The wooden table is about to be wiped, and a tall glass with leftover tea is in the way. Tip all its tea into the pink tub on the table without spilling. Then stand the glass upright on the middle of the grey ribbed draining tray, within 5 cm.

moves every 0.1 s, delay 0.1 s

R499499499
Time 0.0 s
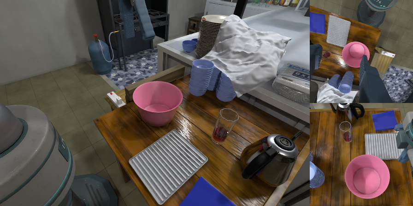C541 R481539384500600500438500579090e404449334

R501501499500501499500
R505504499501503498500
R512510498501507495500
R520517497502511492500
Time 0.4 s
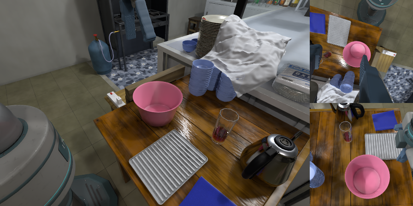C541 R483541384502600501440501580090e405449334

R525523496502513490500
R528525496503514489500
R530525496503515489500
R531525495503515489500
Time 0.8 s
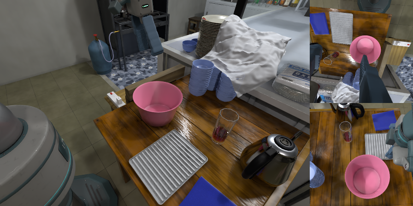C541 R493551383515599502457505590090e408450335

R532526495502515488500
R532527495502515488500
R532526496503515488500
R532526495503515488500
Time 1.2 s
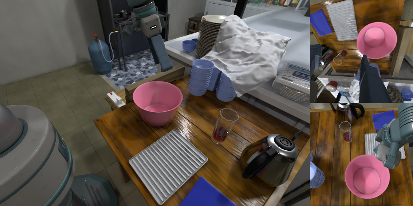C541 R507562381530595500478507597090e415452339

R531526495502515489500
R531526495502514489500
R532526495502513489500
R531527494502512490500
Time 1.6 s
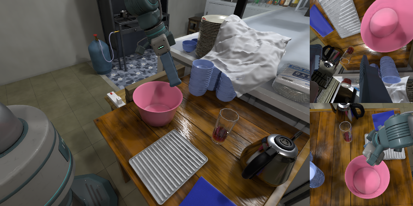C541 R521573379544590495500505600090e425457344

R533529494502512491500
R535531495502511491500
R537534495502509492500
R536536494501507494500
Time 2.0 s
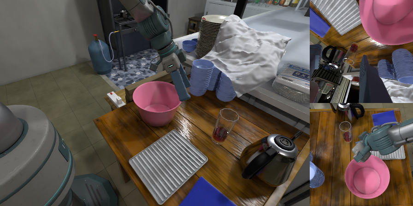C541 R535586377553584490516502599090e437466349

R533536494501504496500
R528533495
R520525496500501498500
R512516497
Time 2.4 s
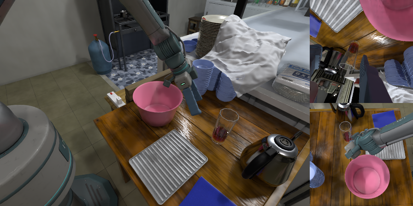C541 R548601374555583488521500598090e451478353

R505508499
hold
hold
hold
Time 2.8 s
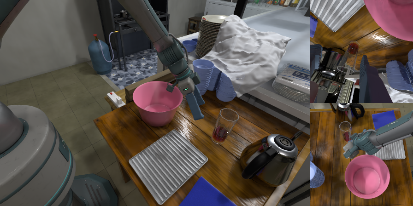C541 R550604374556582487522500598090e454483354

hold
R499499500
hold
R498498500
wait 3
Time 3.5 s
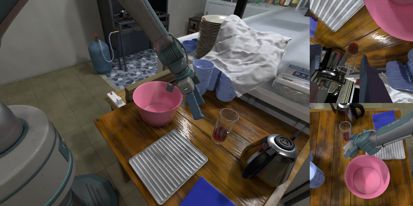C541 R550604374556582487522500598090e454483354

R506504498
R514510495
R524519492
R531524490
R533525490
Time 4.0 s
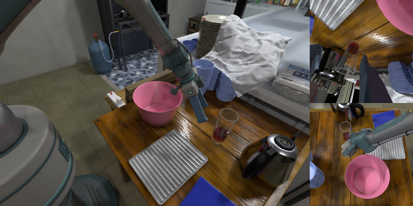C541 R556609372556582487522500598090e459488353

R532521491
R530514493
R528509493
R521504494
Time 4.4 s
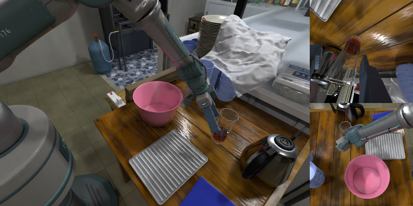C541 R570618369555582487522500598090e468500352

R513500495500500499490
R505498495
R500498495
hold
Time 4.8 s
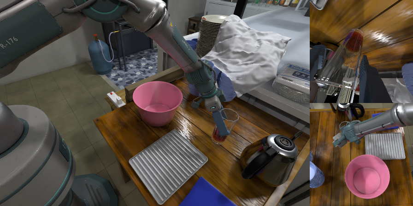C541 R576620366556582487522500598080e471505350

hold
hold
R498498500500500500465
hold
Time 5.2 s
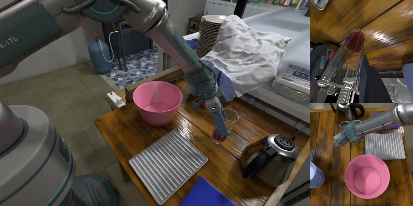C541 R576620366556582487522500598080e471505350

hold
hold
hold
R499498500
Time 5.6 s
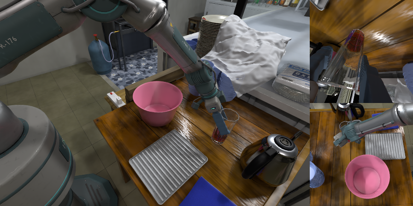C541 R576620366556582487522500598071e471505350

hold
hold
hold
hold
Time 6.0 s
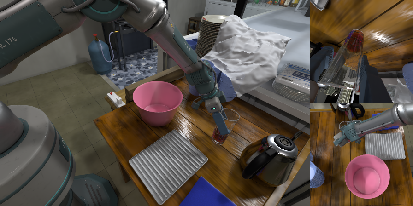C541 R576620366556582488522500598070e471505350

R499497500
hold
hold
R497492500
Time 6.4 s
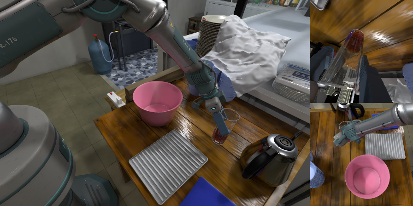C541 R576620366556582488522500598070e471505350

R496485500
R491474501499499500500
R483467501498498500500
R472463502496495501500
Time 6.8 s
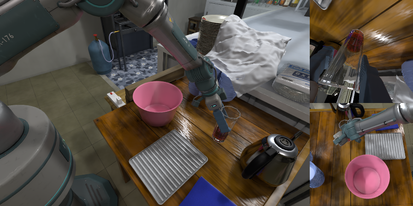C541 R575615366556582488522500598070e469501349

R463465503494492502500
R456471503492490502500
R452477503490490502500
R449481503490490503500
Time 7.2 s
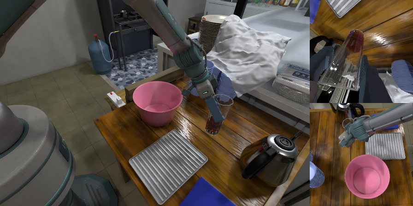C541 R562602367556582488511507599070e459485349

R448483503491490503500
R447486502492490503500
R447489503491490503500
R447491502491490503500
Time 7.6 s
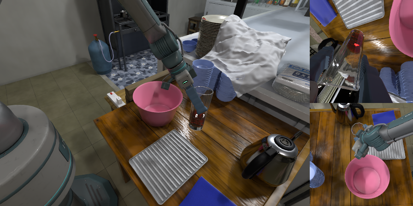C541 R541595368555582485497519598070e446473350

R447492502491490503500
R446493502491490503500
R447495502491490503500
R452497501491491502500
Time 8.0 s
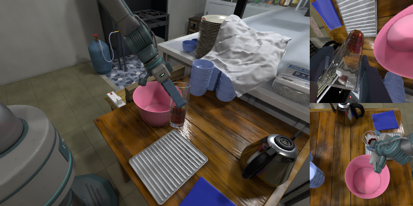C541 R520592369555582483482531593070e434464350

R459498500492491502500
R470499500494494502500
R480499500497497501500
R491500500
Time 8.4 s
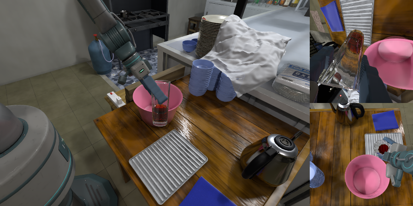C541 R503592370555582481471539587070e425460351

R496499500
hold
R499498499499500500500
hold
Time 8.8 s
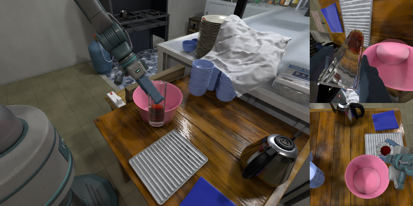C541 R501592370554582481470540587070e425460351

hold
hold
hold
hold
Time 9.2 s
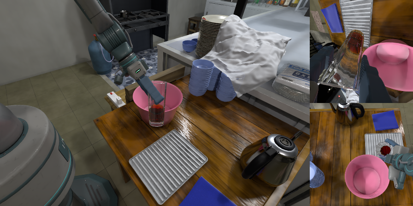C541 R501592370554582481470540587070e425460351

hold
hold
R499499500496498500500
R499501501493497501500
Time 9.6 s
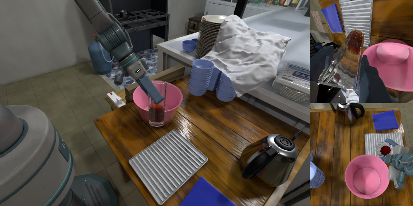C541 R501592370554582481470540587070e425460351

R499503502488496502500
R499504503484494503500
R500504504482493504500
R500505503482493505500
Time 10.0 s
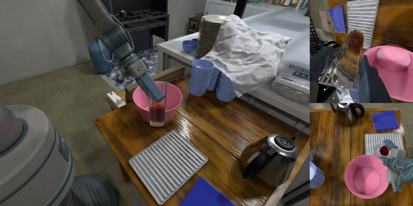C541 R501594371553580473465549580070e427463356

R500504502482494505500
R499504502482494505500
R498503503482495506500
R498502502482495506500
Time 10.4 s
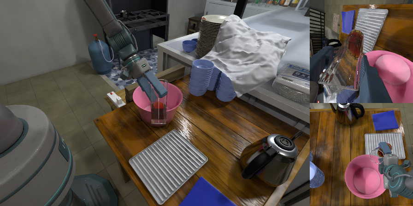C541 R502597372550575456453566558070e431469365

R498501502483495506500
R498501501484496505500
R498499501486497505500
R498498501487498505500
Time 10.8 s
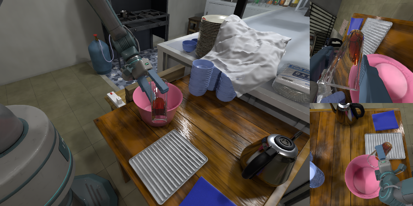C541 R501598373547567442443573538069e434476372

R498498501488498505500
R499498501488498504500
R499497501488498504500
R498496500488499504500
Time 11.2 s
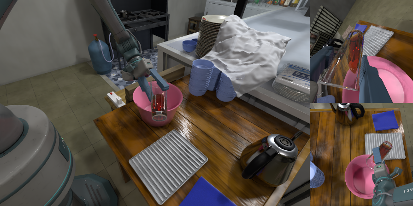C541 R500598374544559432437574524069e436481378

R498495500488499504500
R499495499488499505500
R499494499489499505500
R498494500489499505500
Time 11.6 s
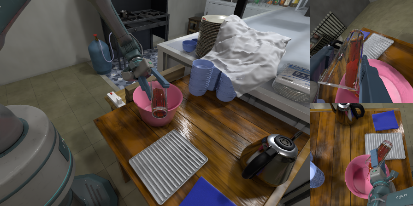C541 R500597374541550424431572510069e437487382

R498493500488499504500
R499493500487500504500
R499491501487500505500
R499490502487501506500
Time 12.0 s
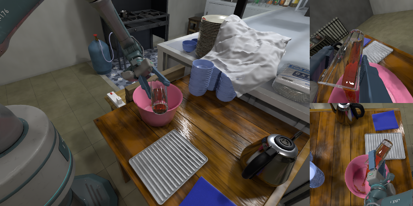C541 R499595375538540417426567499069e438492386

R498488502485501506500
R499488503484501506500
R499487504483501507500
R499487504484502506500
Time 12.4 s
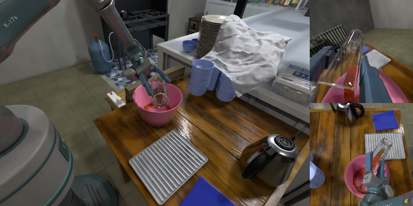C541 R499591376534526409420558487069e440499389

R499490503487502505500
R499493502492501503500
R499496500496500501500
hold
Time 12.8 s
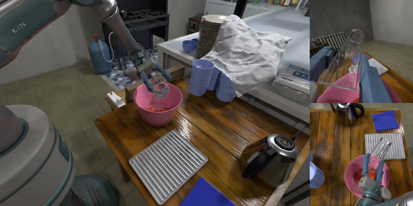C541 R499587378530512405415549479069e442506392

hold
hold
hold
hold
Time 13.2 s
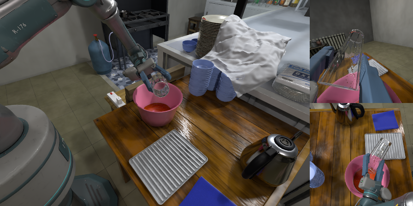C541 R499587378530511405415548479069e442506393

hold
R500498498
hold
hold
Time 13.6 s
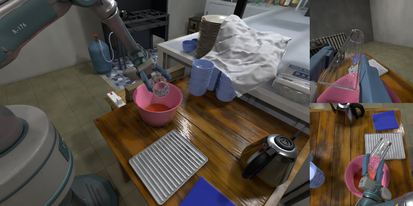C541 R499587378530511405415548479069e442506393

hold
hold
hold
hold
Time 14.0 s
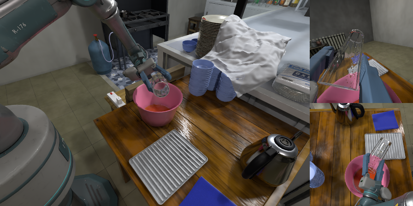C541 R499587378530511405415548479069e442506392

hold
hold
hold
hold
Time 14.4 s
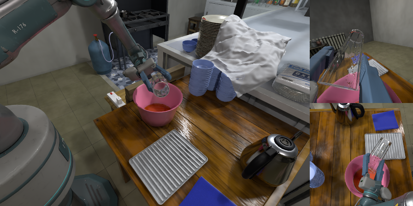C541 R499587378530511405415548479069e442506392

hold
hold
hold
hold
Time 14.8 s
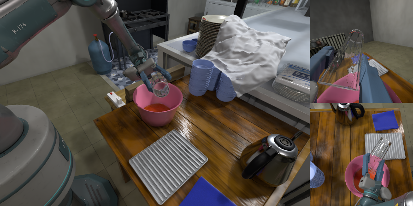C541 R499587378530511405415548479069e442506392

hold
hold
hold
R500499500503502497500
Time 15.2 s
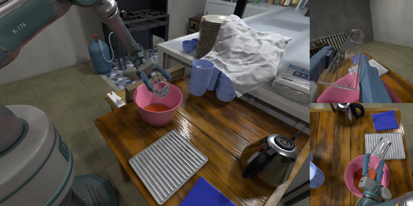C541 R499587378530511405415548479069e442506392

R501500501506505493500
R502502500511508488500
R503503498515510484500
R505502496517511481500
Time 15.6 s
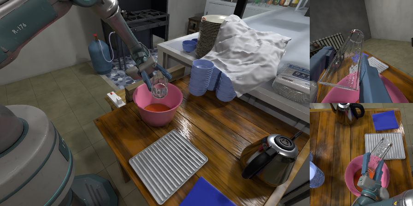C541 R499588378526515405417555486069e443506391

R506502494518512481500
R507502491518512481500
R507501487518512481500
R508500484517512481500
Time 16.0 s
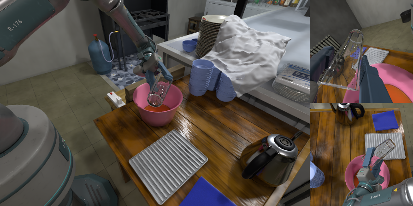C541 R502590376516535408438576518069e445500386

R510500482517512482500
R511501480517512482500
R511501479518511481500
R510501477517511481500
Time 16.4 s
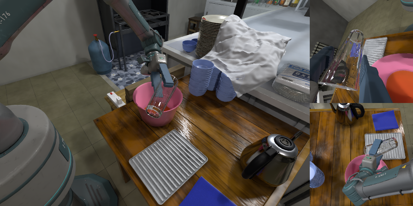C541 R506591369512554417465581547069e446491377

R510501476517512482500
R511502476517512482500
R511502476517512482500
R510503476517512482500
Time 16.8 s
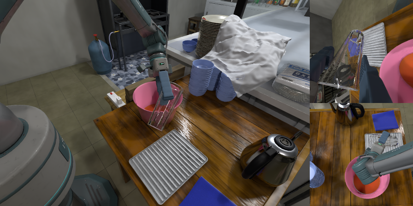C541 R511592359516570430496571570069e445480365

R510504477517512481500
R509506478517512481500
R509507480517512482500
R508508482517511482500
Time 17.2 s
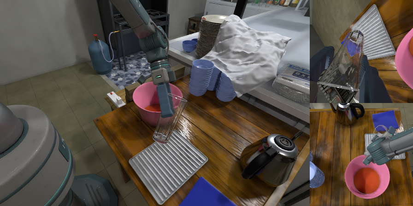C541 R516595350526580446526548584069e443472354

R506508484516511483500
R504510486514510485500
R503511489512509487500
R502515491510508489500
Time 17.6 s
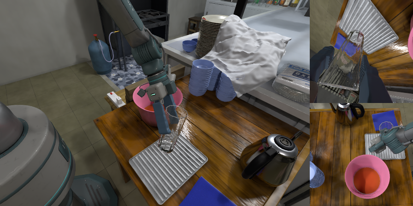C541 R519599343538583459545522586069e443469346

R501519492508507491500
R499525495505504494500
R499528497502502497500
R498522499501501499500
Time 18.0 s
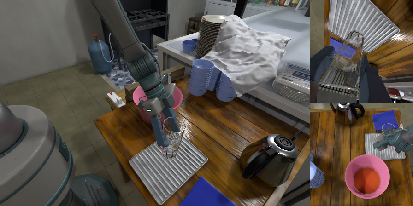C541 R521608339547582467556501583069e447472344

R498512499
R498503499
R498500500
hold
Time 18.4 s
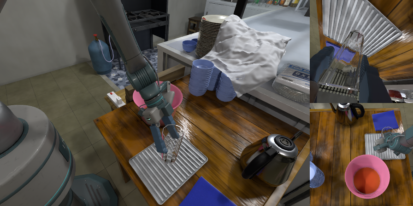C541 R521615339547582468557500582069e452476345

hold
hold
hold
R498498500
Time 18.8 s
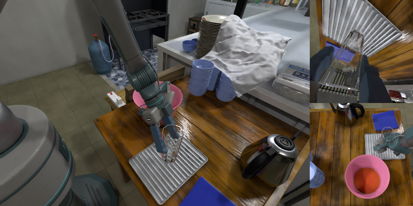C541 R521615339547582468557500582069e452476345

R497498501
hold
hold
hold
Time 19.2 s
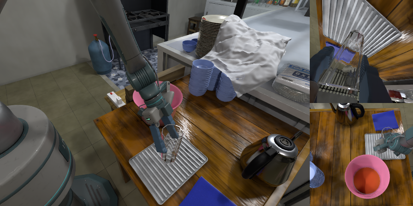C541 R521615339547582468557500582069e452476346

hold
R499500500
R499503500
R498504500
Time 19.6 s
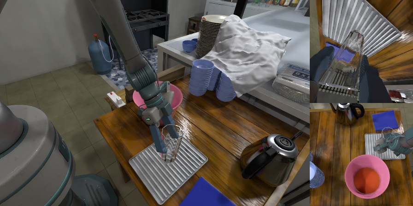C541 R521615339547582468557500582069e452477346

R498504500
R498504500
R499504500
R499498500
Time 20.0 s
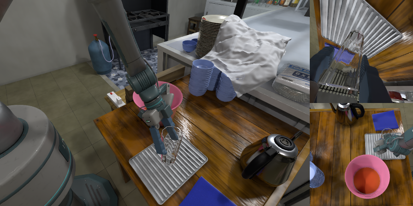C541 R521618339547582468557500582069e453478346

hold
hold
hold
R498498500
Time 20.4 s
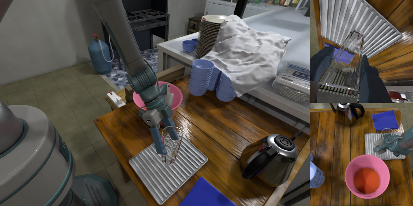C541 R521618339547582468557500582069e453478346

hold
R498499500500500500521
hold
hold
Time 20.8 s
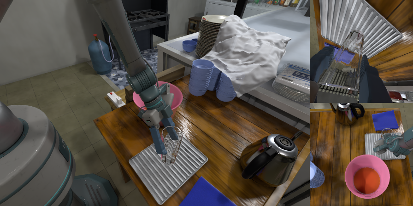C541 R521618339547582468557500582070e453478346

hold
hold
R498497502
R496494506
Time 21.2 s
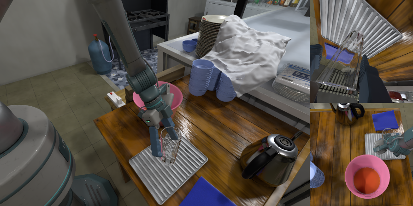C541 R521618339547582468557500582090e453478346

R490487510
R483480514
R477472516
R475466517
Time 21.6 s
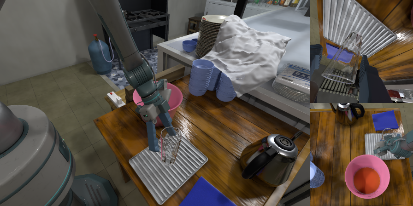C541 R518615342547582468557500582090e449475348

R475461517
R476459516499500500500
R479458514
R482458512
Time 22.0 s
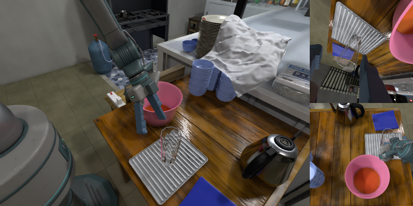C541 R507599350548582468557500582090e434464348

R487466508
R491477505
R496488502
hold
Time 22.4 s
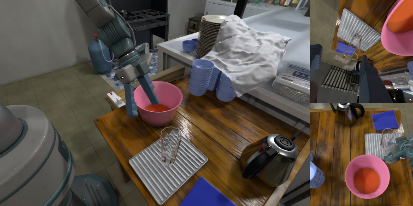C541 R501585354547582467557500582090e422456345

hold
hold
hold
hold
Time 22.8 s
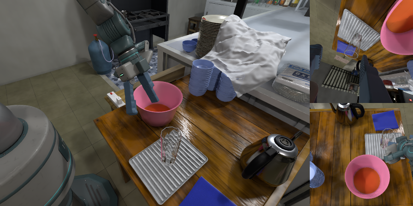C541 R501584355547582467557500582090e421456344

hold
hold
hold
hold
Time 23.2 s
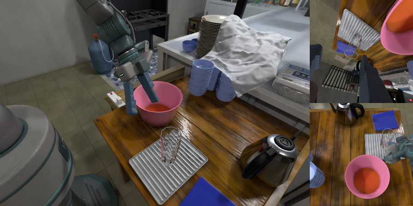C541 R501584355547582467557500582090e421456344

hold
hold
hold
hold
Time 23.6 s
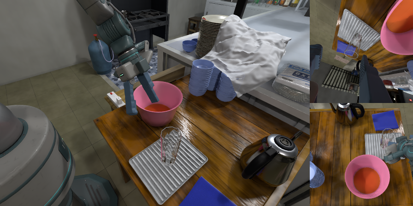C541 R501584355547582467557500582090e421456344

hold
hold
hold
hold
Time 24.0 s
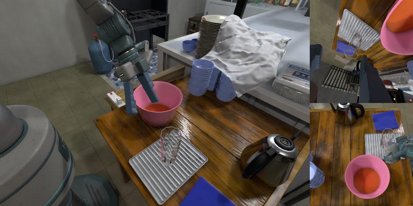C541 R501584355547582467557500582090e421456344

done
